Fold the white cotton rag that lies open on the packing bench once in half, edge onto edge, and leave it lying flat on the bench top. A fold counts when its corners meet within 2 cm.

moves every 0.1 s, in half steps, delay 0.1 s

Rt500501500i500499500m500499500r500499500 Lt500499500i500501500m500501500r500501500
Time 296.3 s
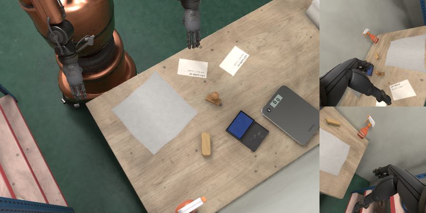C572 R434788365499600500521500402080t513490603i518589604m503590605r489590602e398691439 L530775409499600501479499598081t513510603i518411604m503411605r489410602e485687482

R506506500500498500500t500512501i500488501m500488500r500488500 L493506499500498500500t500489501i500512501m500512500r500512500
R514514499500494500500t500511501i500486501 L481518495500494500500i500514501
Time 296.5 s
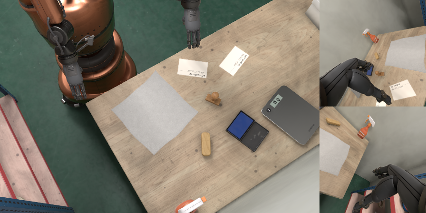C572 R434789365499600500521500402080t513493604i518585605m503587605r489587602e398691439 L529776409499600501478499598081t513508604i518415605m503413605r489413602e485687482

R524524495500490500500t500514501i500487501m500488500r500489500 L470532490500490500500t500486501i500513501m500512500r500512500
R530532494500486500500t500512500i500489500m500488500r500489500 L462542487500488500500t500488500i500511500m500512500r500512500
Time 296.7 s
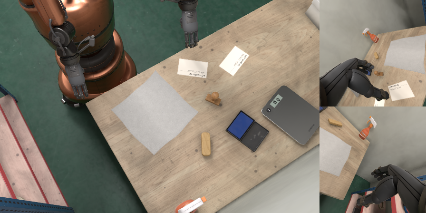C572 R437791365499600500525500403063t513501605i518575606m503578605r489578602e400693437 L526779408499600501475499597063t513499605i518425606m503422605r489422602e486687482

R536538494500484500500t500512500i500489500m500488500r500488500 L455550486500484500500t500488500i500511500m500512500r500512500
R541544494499484498500t500511500i500490500m500488500r500488500 L451556485500482500500t500488500i500510500m500512500r500512500
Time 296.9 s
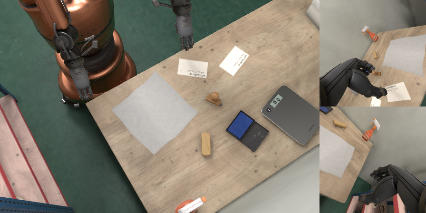C572 R441796364499600500531500405048t513509605i518569606m503570605r490571602e404696435 L521784406499600501469499595049t513492605i518431606m503430605r489429602e486687480

R543550494499482498500t500501500i500500499m500499500r500493500 L451564485500482500500t500499500i500500499m500501500r500506500
R543554494500480500500t501511498i500494499m500497499r500494500 L448572484500480500500t501489498i500506499m500503499r500506500
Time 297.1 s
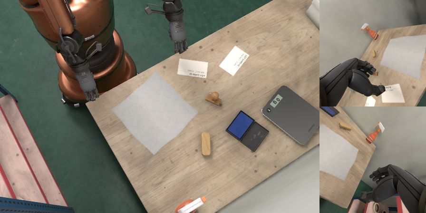C572 R445801364500600500537500407039t513513605i518565606m503565605r490565602e408700433 L516791405499600501463499593039t513487605i518435606m503435605r490435602e487688476

R540560493500478500500t500503500i500496500m500495500 L451578485500478500500t500497500i500504500m500505500
R536564492500478500500t500504500m500495500 L455580486499478498500t500496500m500505500
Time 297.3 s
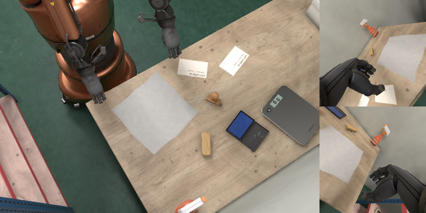C572 R450807363499600500544500410033t513518604i518562605m503565605r490562602e412705430 L510800403499600501455499590033t513482604i518438605m503435605r490438602e490691470

R535566495499478498500t500499500i500501500m500498500 L461586488499478498500i500501500m500500501e542550434
R528566495499480498500t501514497i500492498m500497499 L468586489498480501500t501484497i500509498m500503499e542558432
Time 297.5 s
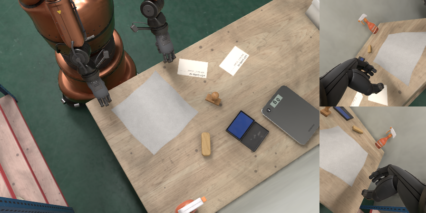C572 R454815362500600500552500414032t513517604i518561605m503562605r490562602e416711428 L506809402500600501448500586032t513483604i518439605m503438605r490439602e494696462

R523566497500480500500t500501500i500498500m500499500 L475584493498480501500t500499500i500502500m500501500e536564429
R518564497500480500500t500509498i500493499m500497499 L477580492500480500500t500491498i500505499m500505499e531566432
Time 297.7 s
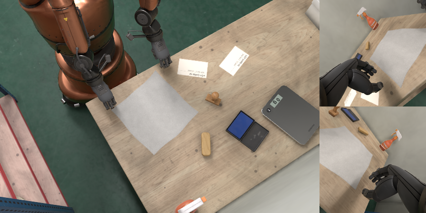C572 R457822362499600500558500419022t513524603i518557604m503561605r490562602e420718425 L503818401499600500442500581021t513475603i518444604m503439605r490439602e499703455

R514558497499482498500t499494502i500504501m500500501 L483574494500482500500t499507501i500496501m500500501
R513552499499484498500t499495501 L485568495499484498500
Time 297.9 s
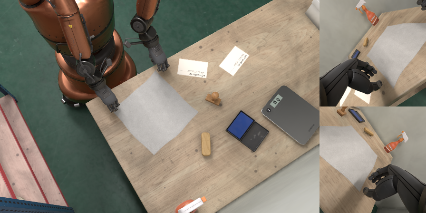C572 R458829361500600500564500423021t513524603i518556605m503560605r490562602e422724424 L501827400499600500436499577021t513475603i518444605m503441605r490439602e501710448

R509544501500488500500i500504501e516542491 L488558498499488498500i500496501m500499500
R506536500500490500500t500497500e512536493 L490546497500490500500
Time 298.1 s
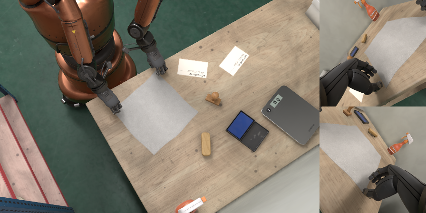C572 R459834361500600500567500426029t512519604i518560605m503561606r490562602e424728422 L500833400500600500432500574028t512481604i518440605m503440606r490439602e503717443

R504522499500492500500e507522495 L493528499500492500500
R502508499e503510497 L496510500
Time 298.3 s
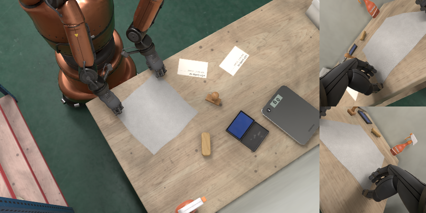C572 R460837361500600500570500428030t512518604i518560606m503561606r490562602e425731422 L499837399500600500430500571029t512481604i518440606m503440605r490439602e503720440

Re501504497
hold
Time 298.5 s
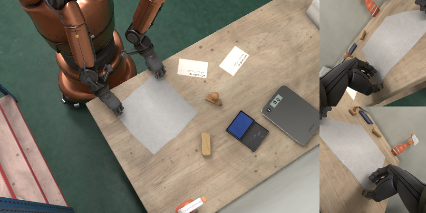C572 R460837361500600500570500429030t512518604i518560606m503561606r490562602e425731422 L499837399500600500430500571029t512481604i518440606m503440605r490439602e503721440

hold
hold
R499500498 L500502500
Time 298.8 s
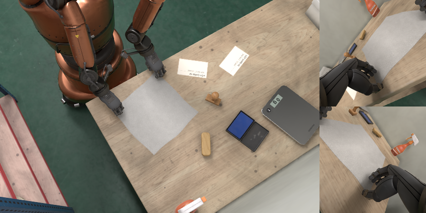C572 R460837361500600500570500429030t512518604i518560606m503561606r490562602e425731422 L499837399500600500430500571029t512481604i518440606m503440605r490439602e503721440

R500508496 L503510497
R501516493 L507516495
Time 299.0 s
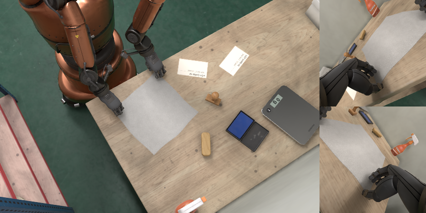C572 R460838360500600500570500429030t512518604i518560606m503561606r490562602e425732421 L499838399500600500430500571029t512482604i518440606m503440605r490439602e504722440

R500520496 L503520497
R499518498 L500518500
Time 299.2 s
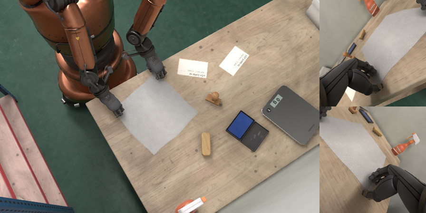C572 R460840360500600500570500429030t512518604i518560606m503560605r490562602e425734420 L500840399500600500430500571029t512482604i518440606m503440605r490439602e504724439

R498516501 L500514500
Ri500501500m500501500 Li500499500
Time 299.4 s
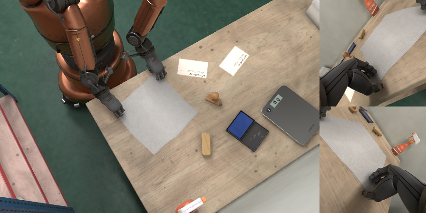C572 R460840360501600499570499429029t512518604i518560605m503560605r490562602e425735420 L500841398500600499430501571029t512481604i518440605m503440605r490439602e504724438

R499512503 L501510502m500499501
R499510503t500504500i500495500m500496500r500495500 L501508502t500496500i500505500m500504500r500505500
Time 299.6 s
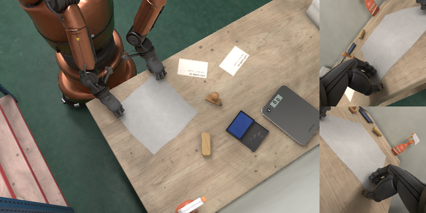C572 R460840360500600499570499429029t512518604i518560605m503560605r490562602e425735420 L500841399500600499430501571029t512482604i518440605m503440605r490439602e504724438

L501506502i500504500
R498508501r500495500 Li500505500m500504500r500505500
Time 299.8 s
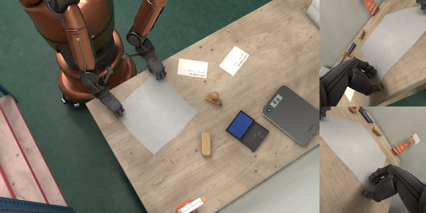C572 R460840360501600500570499429026t512519604i518558606m503558605r490558602e425735420 L500841399500600500430500571026t512481604i518442605m503442605r490442602e504724439

Rt500504500i500494500m500496500r500494500 L498506501t500496500i500505500m500504500r500505500
R496506501t500504500i500494500m500496500r500494500 Lt500496500i500505500m500504500r500505500
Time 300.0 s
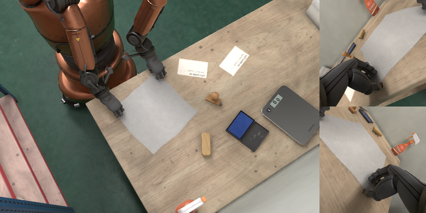C572 R461840359501600500570499429022t512521604i518556606m503556605r490556602e425735420 L500840399500600500430500571023t512479604i518444605m503444605r490444602e504724438

Rt500504500i500494500m500496500r500494500 Lt500496500i500505500m500504500r500505500
Rt500504500i500494499m500496500r500494500 L499504503t500495500i500505500m500504500r500506500
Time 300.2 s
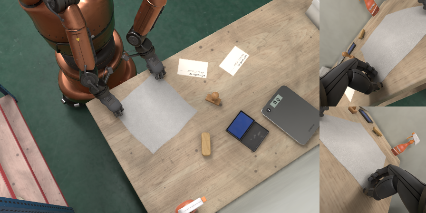C572 R460840360500600500570499429017t512524604i518553606m503553605r490552602e425734420 L500840399500600500430500571019t512479605i518447605m503447605r490448602e504724438

R499508503t500504500i500494499m500496500r500494500 Lt501494500i500505500m500504501r500505500
Rt500504500i500494500m500496500r500494500 Lt500495500i500506500m500504501r500506500
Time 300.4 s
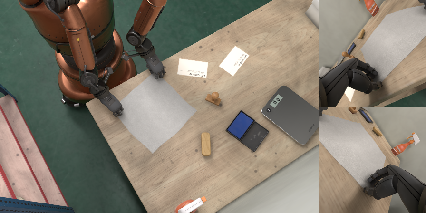C572 R460840360500600500570500429012t512525604i518549605m503551605r489548603e425734420 L500840399500600500430500571014t512476605i518450606m503449605r489451602e504724439

Rt500505500m500496500r500494500 L500506500t500495500i500506500m500505500r500506500
R498506501500500500500t501505500i500495500m500496500r500494500 Lt500495500i500506500m500505500r500506500
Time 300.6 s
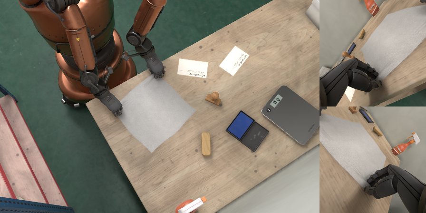C572 R460840360500600500570500429007t512528605i518547606m503549605r489545603e425734420 L500840398500600499430501571009t512473605i518453606m504452605r489454603e504724438

R498506501t500505500i500494499m500496500r500494499 Lt500494500i500507499m500505500r500506500
Rt500505500i500494499m500496500 Lt500493499i500508498m500505500r500506500
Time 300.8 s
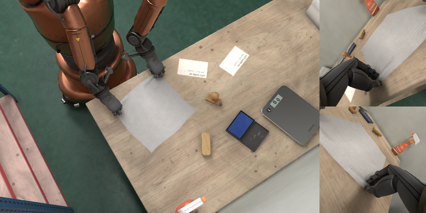C572 R460840360501600500570499429003t513530605i518544606m503546605r489541603e425735421 L500840398500600499430501571006t512473605i518454606m504454606r489458603e504724439

Rt500506500i500495499m500496501 L499506503t500497499i500504499m500506500
Rt500506500i500496499m500496501 L499504503m500506499
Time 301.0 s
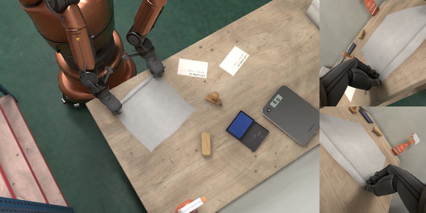C572 R460840360501600500570499429000t513531605i518543606m503544605r489539602e425734421 L500840398500600499430501571005t512473606i518455606m503457606r489461603e504724439

Rt500508499m500495500 L499506503t501494498i499504498m500501499
Rt500506498i499498499m500498499 Lt502486496i499507497m500501498
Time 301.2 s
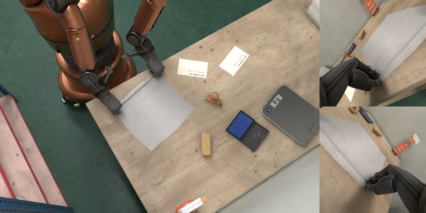C572 R460840360500600500570499429000t512531606i518542605m503542606r489539602e425734421 L500840398500600500430500571004t512474605i518456606m503459605r489462603e504724438

Rt501513496i499493497m500497498 Lt502480494i499511496m500503498
Rt502520493i499490496m500495497 Lt503477492i499513495m500505498
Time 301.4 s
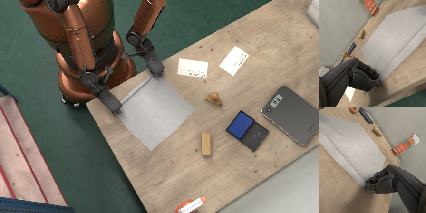C572 R460840360501600500570499429000t512531606i518541605m503542605r489539602e425734421 L499840399500600500430500571000t511470604i518456606m503458605r489462603e504724438

Rt503524491i499488495m501494497
R497506499m501494497 Lm501504498
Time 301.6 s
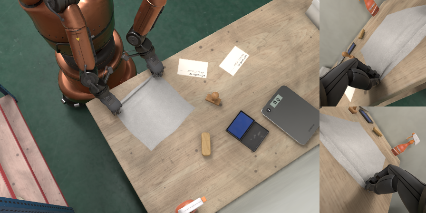C572 R460840360500600500570500429000t512532606i518540605m503541605r489539602e425734421 L499840399500600500430500571000t512468604i519459605m503458605r489462603e504724438

Lt503481493m501505498
Rt504523491
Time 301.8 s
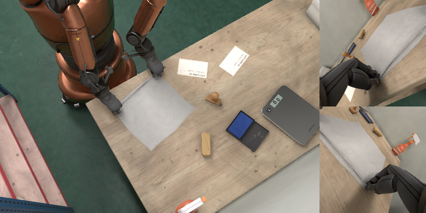C572 R461840360501600500570500429000t510532606i514541605m504542605r489539602e425734420 L499840399500600500430500571000t512468604i520459605m503458605r489462603e504724438

L500506500
Li497511496
hold
Lt502481493
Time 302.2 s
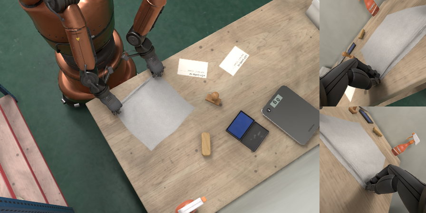C572 R461840360501600500570499429000t510532606i515541605m504542605r489539602e425734421 L499840399500600500430500571000t512467604i520461604m503458605r489462603e504724438

hold
R493496503501502502500 L498496505i497504498m501506498
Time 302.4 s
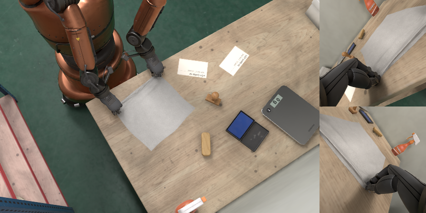C572 R461840360501600500570499429000t510532606i515541605m504542605r489539602e425734421 L499840398500600500430500571000t512466604i519465603m503458605r489462603e504724438

R484478513501504502500 L494482511500504500500
R471468531500506500500 L485470521500508500500i498506497
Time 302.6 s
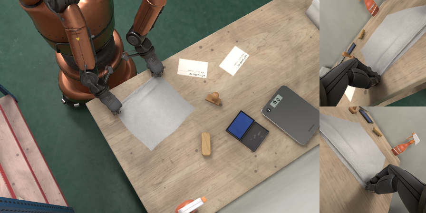C572 R460839361500600500569500428000t510532606i515541605m504542605r489539602e425732422 L499840399500600500430500572000t511464604i518464603m504457607r489462603e504722439

R457470554500508500500 L469468540500510500500t504485494
R451480561500510500500 L463476547500508500500m500509495
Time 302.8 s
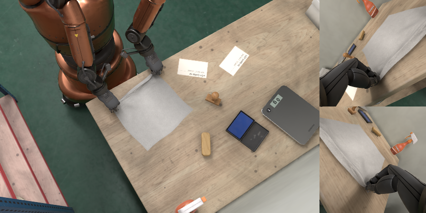C572 R456836365500600500568500426000t510532606i515541605m504542605r489539602e427727427 L497836402500600500433500574000t510463603i518465603m504456607r489462603e503719442

R458484551500508500500e522480554 L467484541500506500500
R470490533500506500500e516490539 L478490526500506500500
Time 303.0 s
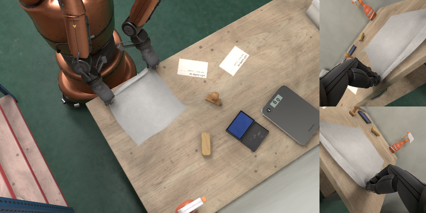C572 R451833371500600500565500424000t510532606i515541605m504542605r489539602e429725433 L493834407500600500435500576000t510463603i518465603m504456607r489462603e503717443

Re504494516 L489494511
hold
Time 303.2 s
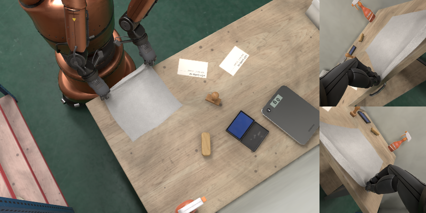C572 R448833374501600500563499423000t510532606i515541605m504542605r489539602e430724436 L491833409500600500437500577000t510463603i518465603m505456607r489462603e503717443

hold
hold
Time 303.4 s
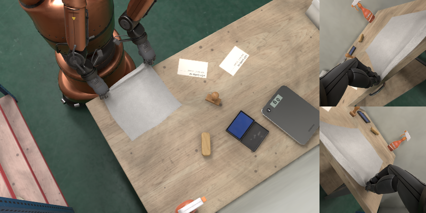C572 R448833374501600500563500423000t510532606i515541605m504542605r489539602e430724435 L491833409500600500437500577000t510463603i518465603m505456607r489462603e503717443

hold
R506492493 L505492491
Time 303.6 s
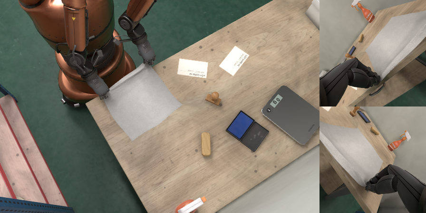C572 R448833374500600500563500423000t510532606i515541605m504542605r489539602e430724435 L491833409500600500437500577000t510463603i518465603m505456607r489462603e503717443

R513484484498500501500 L512482482
R521476472497500499500 L520474470497500499500
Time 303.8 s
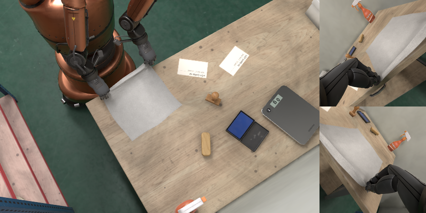C572 R450831372500600500563500423000t510532606i515541605m504542605r489539602e429723434 L492831407500600500437500577000t510463603i518465603m505456607r489462603e502715444

R528470463497500497500 L527468461497500497500
R533466454496502495500 L535464452497502497500
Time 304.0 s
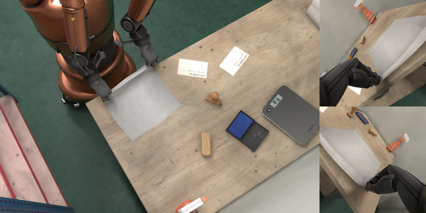C572 R453828368501600498563498423000t510532606i515541605m504542605r489539602e427722432 L495828403501600498437502577000t510463603i518465603m505456607r489462603e501712446

R539468448496502495500 L540466443494502496500
R542476438495502498500 L546474436494502496500
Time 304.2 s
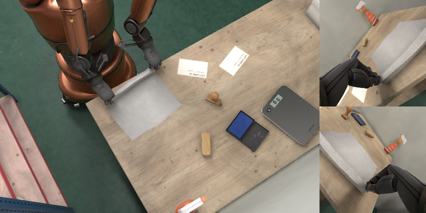C572 R457825363503600497563496422000t510532606i515541605m504542605r489539602e424721428 L500824397503600496437504578000t510462603i518466603m505456607r489462603e499709447

R548484431494502496500e478520451 L550484431496502495500
R550498431496502495500e480536445 L553500427496502495500
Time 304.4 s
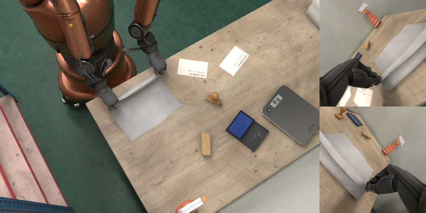C572 R462823355504600495562493422000t510532606i515541605m504542605r489539602e421723423 L505822389504600495438507578000t510462603i518466603m505456607r489462603e499709446

R548514431496502495500e478552440 L552514430494502496500
R543528435494502496500e479564442 L548530436
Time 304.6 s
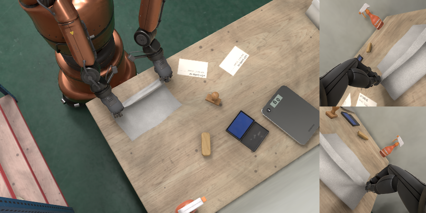C572 R468824348505600494561492421000t510532606i515541605m504542605r489539602e418728416 L511824381506600493439509579000t510462603i518466603m505456607r489462603e500713443

R537536447494502496500 L540540443495500498500
R529542458496502495500 L530546456494500496500e520560475
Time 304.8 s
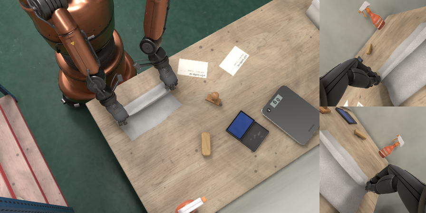C572 R472828342506599492561489421000t510532606i515541605m504542605r489539602e416735410 L515828375506599492439510578000t510462603i518465603m505456607r489462603e501719439

R522544470496500495500 L522548470496502495500
R515538479497500497500 L516540481497502497500
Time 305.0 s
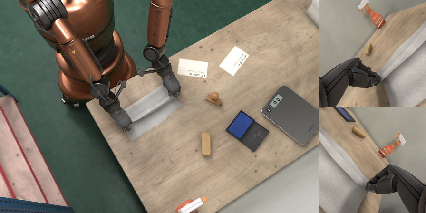C572 R474833338508599490560488421000t510532606i515541605m504542605r489539602e416743407 L518834371508599490439512579000t510462603i518465603m505456607r489462603e503725437

R510528487 L508528488
R502516495497500499500 L502516495
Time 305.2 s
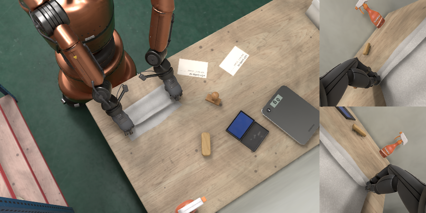C572 R475837336508599490560487421000t510532606i515541605m504542605r489539602e415748406 L519837370508599489440513579000t510462603i518465603m505456607r489462603e504729435

hold
hold
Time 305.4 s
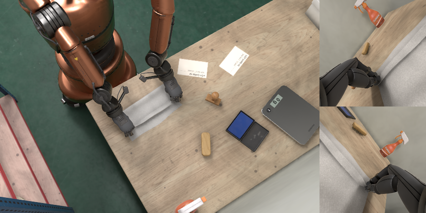C572 R476837336509599489560486422000t510532606i515541605m504542605r489539602e417748407 L519838369508599489440514579000t510462603i518465603m505456607r489462603e504730435

hold
hold
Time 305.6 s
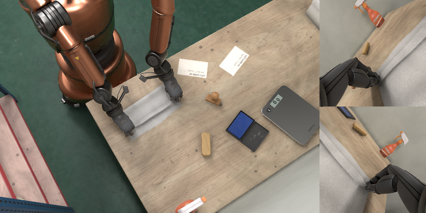C572 R475837336509599489560486421000t510532606i515541605m504542605r489539602e417748407 L519838370508599489440514579000t510462603i518465603m505456607r489462603e504730435

R500500500t504520492i502490496m500496498r500501501 Lt504488495i499503498m499507496r500498500
Rt503507497i502500500m499505500r499509501 Lt503501499i500493502m499497498r499491501
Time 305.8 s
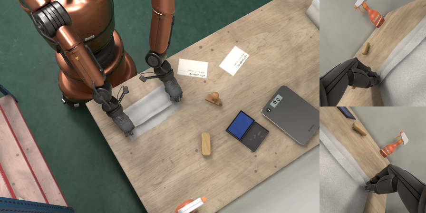C572 R475837336509599489560486421000t510532606i516540605m504542605r489539602e417748407 L519838369508599489440514579000t510462603i518465603m504456607r489462603e504730435

Rt502490499i502518502m499517500r499517501 Lt503516501i501479503m499486499r499480501
Rt502482500i500522502m500521501r500523500 Lt503524502i500476503m500482501r499477500
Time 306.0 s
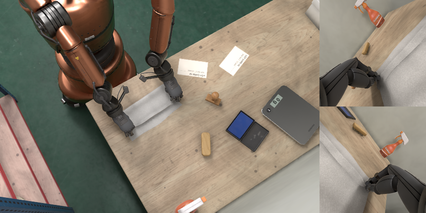C572 R476837336509599489560486421000t511533604i518543606m503547605r489546603e417748407 L519838370508599489440514579000t510463602i519460604m503454605r489454603e504730435

Rt502480500i500523499m500516500r500517500 Lm500488499r500483499
Rt501488500i500513499m501509500r501510499 Li499487500m500490500r501490499
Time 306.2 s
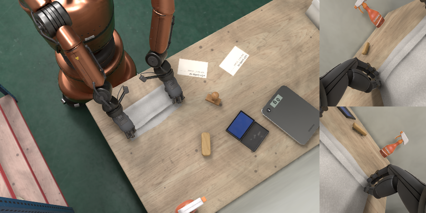C572 R476838336509599489560486421028t513519605i518558606m503561606r489560603e417748407 L519838370508599489440514579025t513481605i519443606m503442606r488440603e504730435

Rt500496499i500505499m500503499 Li499493499m500494499
hold
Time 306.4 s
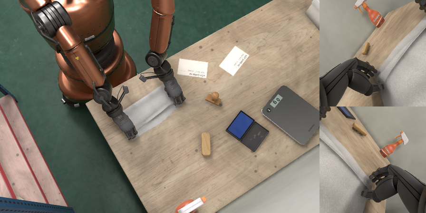C572 R476838336509599489560486421036t513515605i518564605m503563606r489563602e417748407 L519838370508599489440514579034t513485605i518438606m503438605r489436603e504730435

Rr500501500
hold
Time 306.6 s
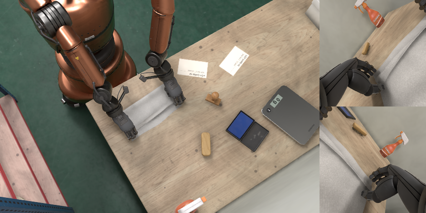C572 R476838336509599489560486421036t513515604i518563605m503564605r489564602e417748407 L519838370508599489440514579036t513485605i518437605m503436605r489436602e504730435

R502498499 L502500499499500498500
R502500495499500498500 L504500499497500499500
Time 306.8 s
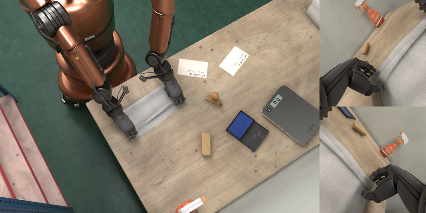C572 R476837336509599489560486422036t513515604i518563605m503564605r489564602e416749407 L519838369509599489440514579037t513485605i518436605m503436605r489436602e504730435

R504500490496500495500 L508500493495500498500
R510500483491502495500 L515498483491500493500
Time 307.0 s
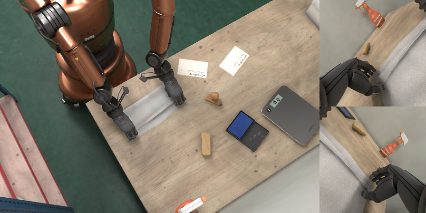C572 R476838335510599487560484422036t513515604i518563605m503564605r489564602e417750407 L520838369509599487440516579037t513485605i518436605m503436605r489436602e505731435

R518498475488500492500 L520498479490500491500
R520498470487500490500 L525498475487500490500
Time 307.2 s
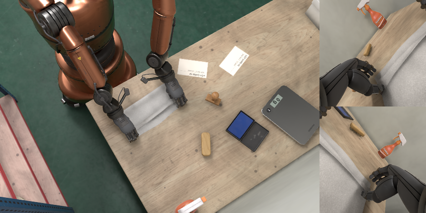C572 R478837332513598483559479422036t513515604i518563605m503564605r489564602e420753409 L522838366512598483441521578037t513485605i518436605m503436605r489436602e506733435

R520496468487500490500 L526496473487500490500
R520494470487500490500 L524494473487500490500
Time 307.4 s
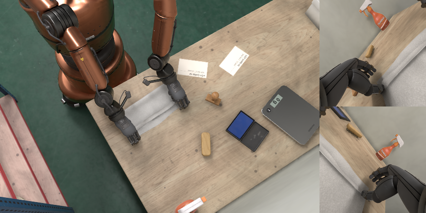C572 R480837329516596479558473423036t513515604i518563605m503564605r489564602e421758410 L525837363516596479442527577037t513485605i518436605m503436605r489436602e506735434

R516496476488500492500 L517494478488500492500
R511498485491500495500 L512498487491500495500
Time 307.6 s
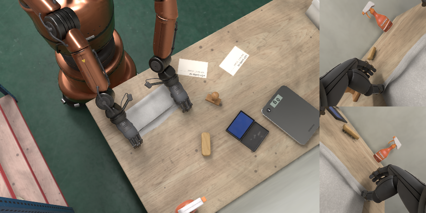C572 R482837326519595476558469424036t513515604i518563605m503564605r489564602e421760410 L527837361519595475442531576037t513485605i518436605m503436605r489436602e507736434

R507502491 L506504493497500497500
R500510496499500498500 L504510499
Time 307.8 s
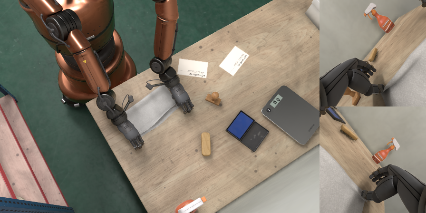C572 R483837325520594473557466425036t513515604i518563605m503564605r489564602e421764410 L528837359520594473443534575037t513485605i518436605m503436605r489436602e507738434

R497512499 L500512500
R498508501
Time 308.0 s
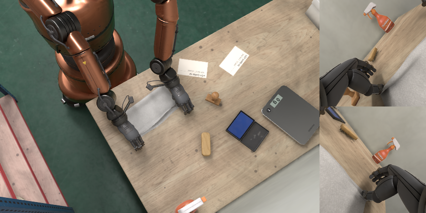C572 R483838324521594473557466425035t513516604i518563605m503564605r489564602e420766410 L528839359521594473443534575036t513485605i518436605m503436605r489436602e507740434

hold
hold
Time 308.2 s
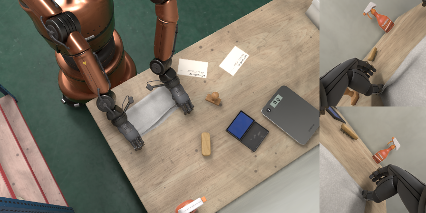C572 R483838325521594473557466425035t513516604i518563605m503564605r489564602e420766410 L528839359520594473443534575036t513485604i518436605m503436605r489436602e507740434

R499480498503502501500t500498501 L498480501503500501500
R498454501504502505500t500491501i500506500m500506500r500506500 L497456503504500505500t499507500i500494500m500494500r500494500
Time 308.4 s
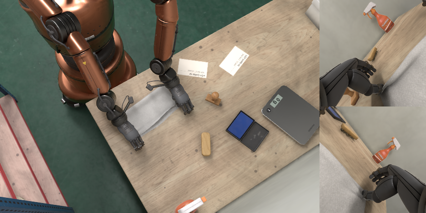C572 R483837324520594474557467425035t513516604i518563605m503564605r489564602e420764409 L528837359520594474443533575036t513485605i518436605m503436605r489436602e507738434

R493430509507500506500t500480500i500518500m500518500r500516500 L491432510507500506500t500518500i500482500m500482500r500484500
R485420521509498507500t500476499i500525499m500523501r500521501 L484420519509500507500t500524499i500476499m500477501r500479500
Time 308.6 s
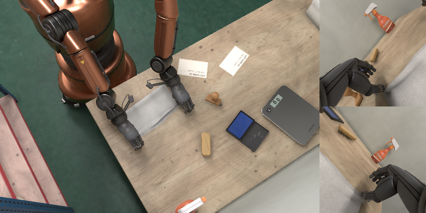C572 R483832325518595475557469424042t513511605i518566605m503567605r489567602e419761408 L528833360518595475442531576042t513488605i518433605m503433605r489433603e506735435

R474418538509498507500t500481498m500520500r500518500 L473420535512500508500t500520498m500480500r500482499e478414532
R464424551512500508500 L463426547512500508500t500511498
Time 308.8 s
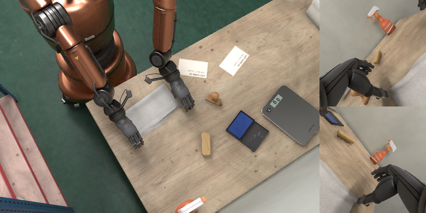C572 R480822329516597480559474423080t512492604i518587605m503586606r489584603e417743408 L525822364515597480441525577080t513507604i518414605m503415606r489416603e503721439

R461434559512500508500r500506499 L458434556510500509500i500497499r500494499
R458446558510500509500 L458446556510500509500
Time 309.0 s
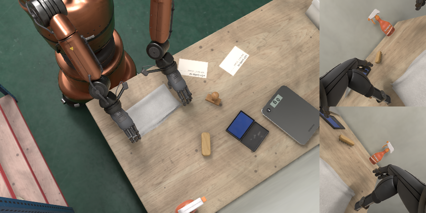C572 R475814335513598484559479422080t512490603i518589604m503589606r489588602e414731411 L520815370512598484440520578081t513510603i518412604m503411605r489412602e500713443

R462458550509500507500 L461458548509500507500
R470470538509500505500 L472470537506500504500
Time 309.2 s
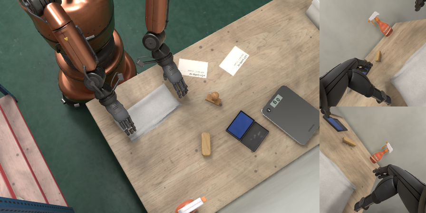C572 R471809341510599487559483421080t512489603i518589604m503590605r489590602e412722413 L516810375510599487440516578081t513510603i518411604m503410605r489410602e497706448

R483484522 L484484519503500503500
L496496506503500501500
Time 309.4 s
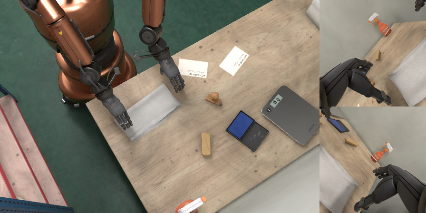C572 R469807343509599489560486421080t512489603i518589604m503590605r489590602e410718414 L514808378509599488440515579081t513511603i518411604m503410605r489410602e496704450

hold
hold
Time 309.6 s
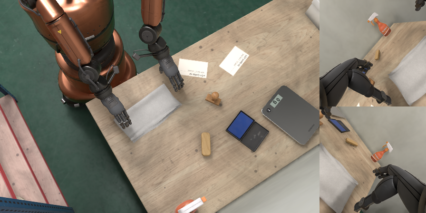C572 R469807343509599489560486421080t512489603i518589604m503590605r489590602e410718414 L514808378508599489440514579081t513511603i518411604m503410605r489410602e495704449

hold
hold
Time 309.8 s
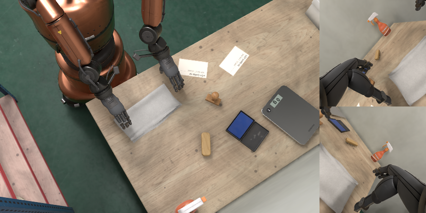C572 R469807343509599489560486421080t512489603i518589604m503590605r489590602e410718414 L514808378508599489440514579081t513511603i518411604m503410605r489410602e495704449

hold
R500498500
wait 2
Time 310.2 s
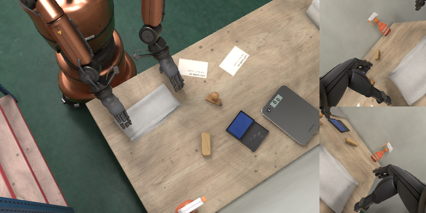C572 R469807343509599489560486421080t512489603i518589604m503590605r489590602e409718414 L514808378508599489440514579081t513511603i518411604m503410605r489410602e495704449

hold
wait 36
L506514489
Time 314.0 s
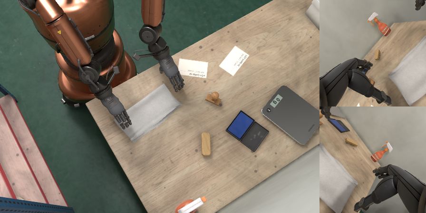C572 R469807343509599489560486421080t512489603i518589604m503590605r489590602e409718414 L514808378508599489440514579081t513511603i518411604m503410605r489410602e495704449

L514530477497500499500
L523546465497500497500
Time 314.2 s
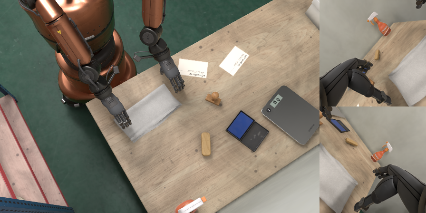C572 R469807343509599489560486421080t512489603i518589604m503590605r489590602e409718414 L515811376509599488440515579081t513511603i518411604m503410605r489410602e497707447

L529554458494500496500
L533560452494500496500
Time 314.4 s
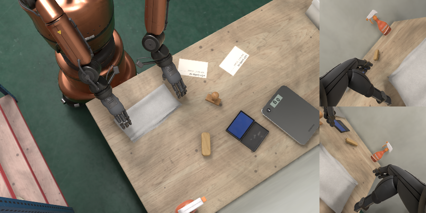C572 R469807343509599489560486421080t512489603i518589604m503590605r489590602e410718414 L519817371510599487440517578081t513511603i518411604m503410605r489410602e499713442

L535560452493500494500
L536558451493500494500
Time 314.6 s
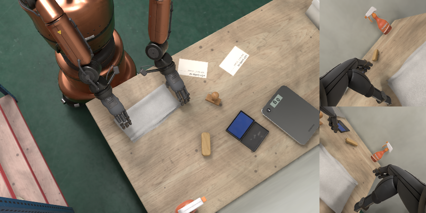C572 R469807343509599489560486421080t512489603i518589604m503590605r489590602e410718414 L523824365512598485441520578081t513511603i518411604m503410605r489410602e502721438

L535554454494500496500
L530544462495500498500
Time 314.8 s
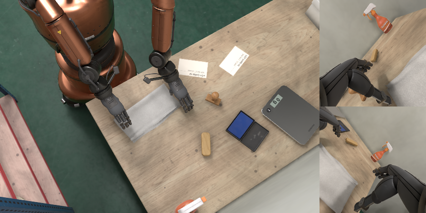C572 R469807343509599489560486421080t512489603i518589604m503590605r489590602e410718414 L526830360513598483441522578081t513511603i518411604m503410605r489410602e503729434

L525532471497500497500
L521518477
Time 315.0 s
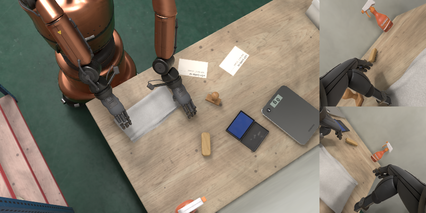C572 R469807343509599489560486421080t512489603i518589604m503590605r489590602e410718414 L529834357514597481441523577081t513511603i518411604m503410605r489410602e504734432

L520510481
L517506484
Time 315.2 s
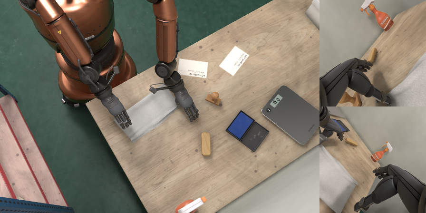C572 R469807343509599489560486421080t512489603i518589604m503590605r489590602e410718414 L532835354515597481441524577081t513511603i518411604m503410605r489410602e504736431

L514508488
L510510492
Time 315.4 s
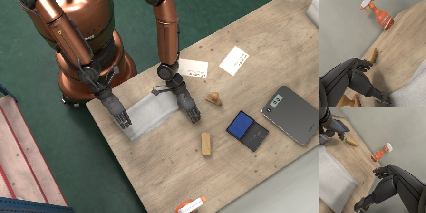C572 R469807343509599489560486421080t512489603i518589604m503590605r489590602e409718414 L533836353515597481441524577081t513511603i518411604m503410605r489410602e503738430

L504512499
L501510502
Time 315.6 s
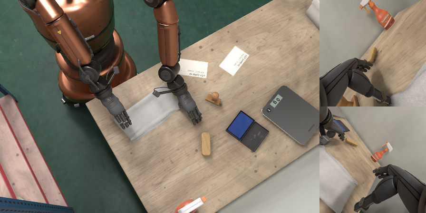C572 R469807343509599489560486421080t512489603i518589604m503590605r489590602e409718414 L534837352515597481441524577081t513511603i518411604m503410605r489410602e504739430

L499508503e509510507
L499504503e509508507
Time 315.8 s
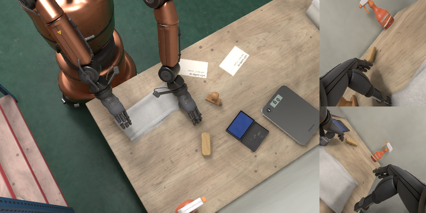C572 R469807343509599489560486421080t512489603i518589604m503590605r489590602e409718414 L534838353515597481441524577081t512511603i518411604m503410605r489410602e504740430

Le503502503
hold
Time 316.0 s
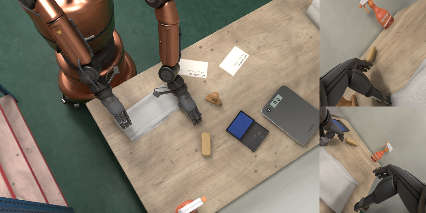C572 R469807343509599489560486421080t512489603i518589604m503590605r489590602e409718414 L534838353514597481441524577081t513510603i518411604m503410605r489410602e505740431

hold
R500500500
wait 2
L498478501500500500500
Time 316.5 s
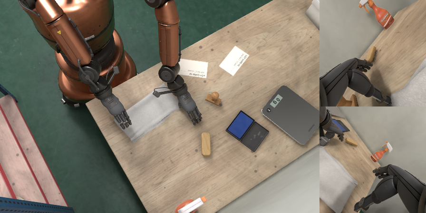C572 R469807343509599489560486421080t512489603i518589604m503590605r489590602e409719414 L534838353514597481441524577081t513510603i518411604m503410605r489410602e505740431

L497452503503500503500
L490428513504500505500
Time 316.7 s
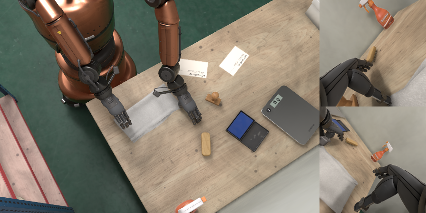C572 R469807343509599489560486421080t512489603i518589604m503590605r489590602e409719414 L534835353514597482441523577081t513510603i518411604m503410605r489410602e503736431

L480416525506500504500
L470420542506500504500
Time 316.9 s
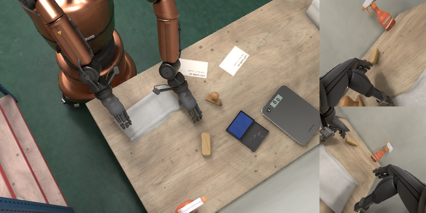C572 R469807343509599489560486421080t512489603i518589604m503590605r489590602e409718414 L532827355512598484441520578081t513510603i518411604m503410605r489410602e501727433

L460434551507500506500
L462448550507500506500
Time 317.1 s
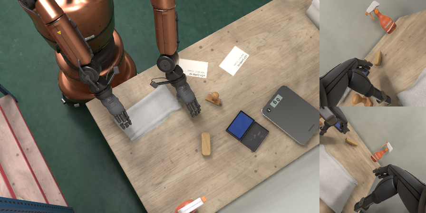C572 R469807343509599489560486421080t512489603i518589604m503590605r489590602e409718414 L529819360511598486440518578081t513510603i518411604m503410605r489410602e498718437

L469462540506500504500
L483482522
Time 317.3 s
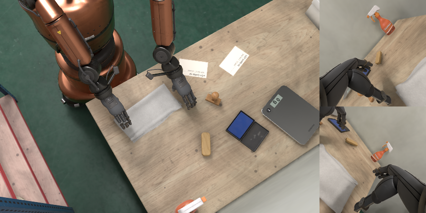C572 R469807343509599489560486421080t512489603i518589604m503590605r489590602e409719414 L525814365509599488440515579081t513510603i518411604m503410605r489410602e496712440

L495494509
L501500502
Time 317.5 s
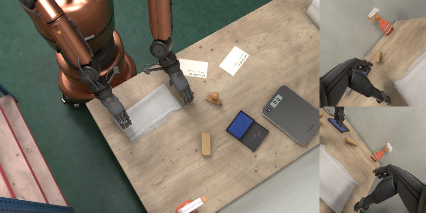C572 R469807343509599489560486421080t512489603i518589604m503590605r489590602e409719414 L523812367508599489440514579081t513510603i518411604m503410605r489410602e496711441

hold
hold
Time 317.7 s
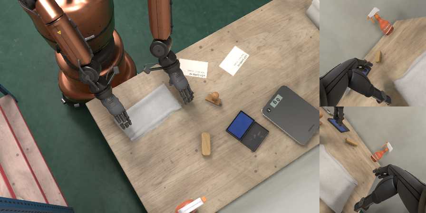C572 R469807343509599489560486421080t512489603i518589604m503590605r489590602e409718414 L523812367508599489440514579081t513510603i518411604m503410605r489410602e496711441

hold
hold
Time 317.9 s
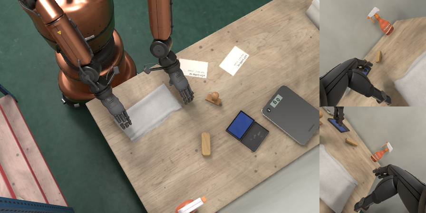C572 R469807343509599489560486421080t512489603i518589604m503590605r489590602e409718414 L523812367508599489440514579081t513510603i518411604m503410605r489410602e496711441

hold
hold
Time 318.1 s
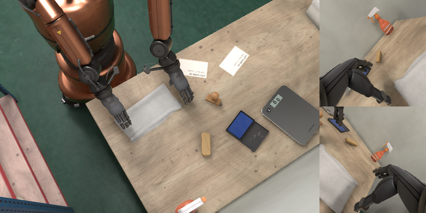C572 R469807343509599489560486421080t512489603i518589604m503590605r489590602e409718414 L523812367508599489440514579081t513510603i518411604m503410605r489410602e496711441

hold
hold
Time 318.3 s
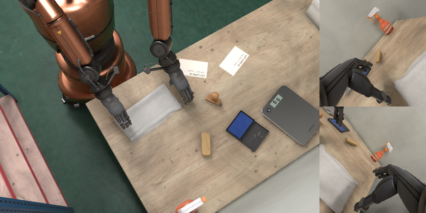C572 R469807343509599489560486421080t512489603i518589604m503590605r489590602e409718414 L523812367508599489440514579081t513510603i518411604m503410605r489410602e496711441

hold
hold
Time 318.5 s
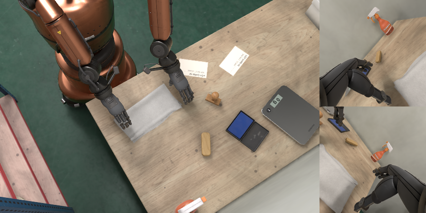C572 R469807343509599489560486421080t512489603i518589604m503590605r489590602e409718414 L523812367508599489440514579081t513510603i518411604m503410605r489410602e496711441

done
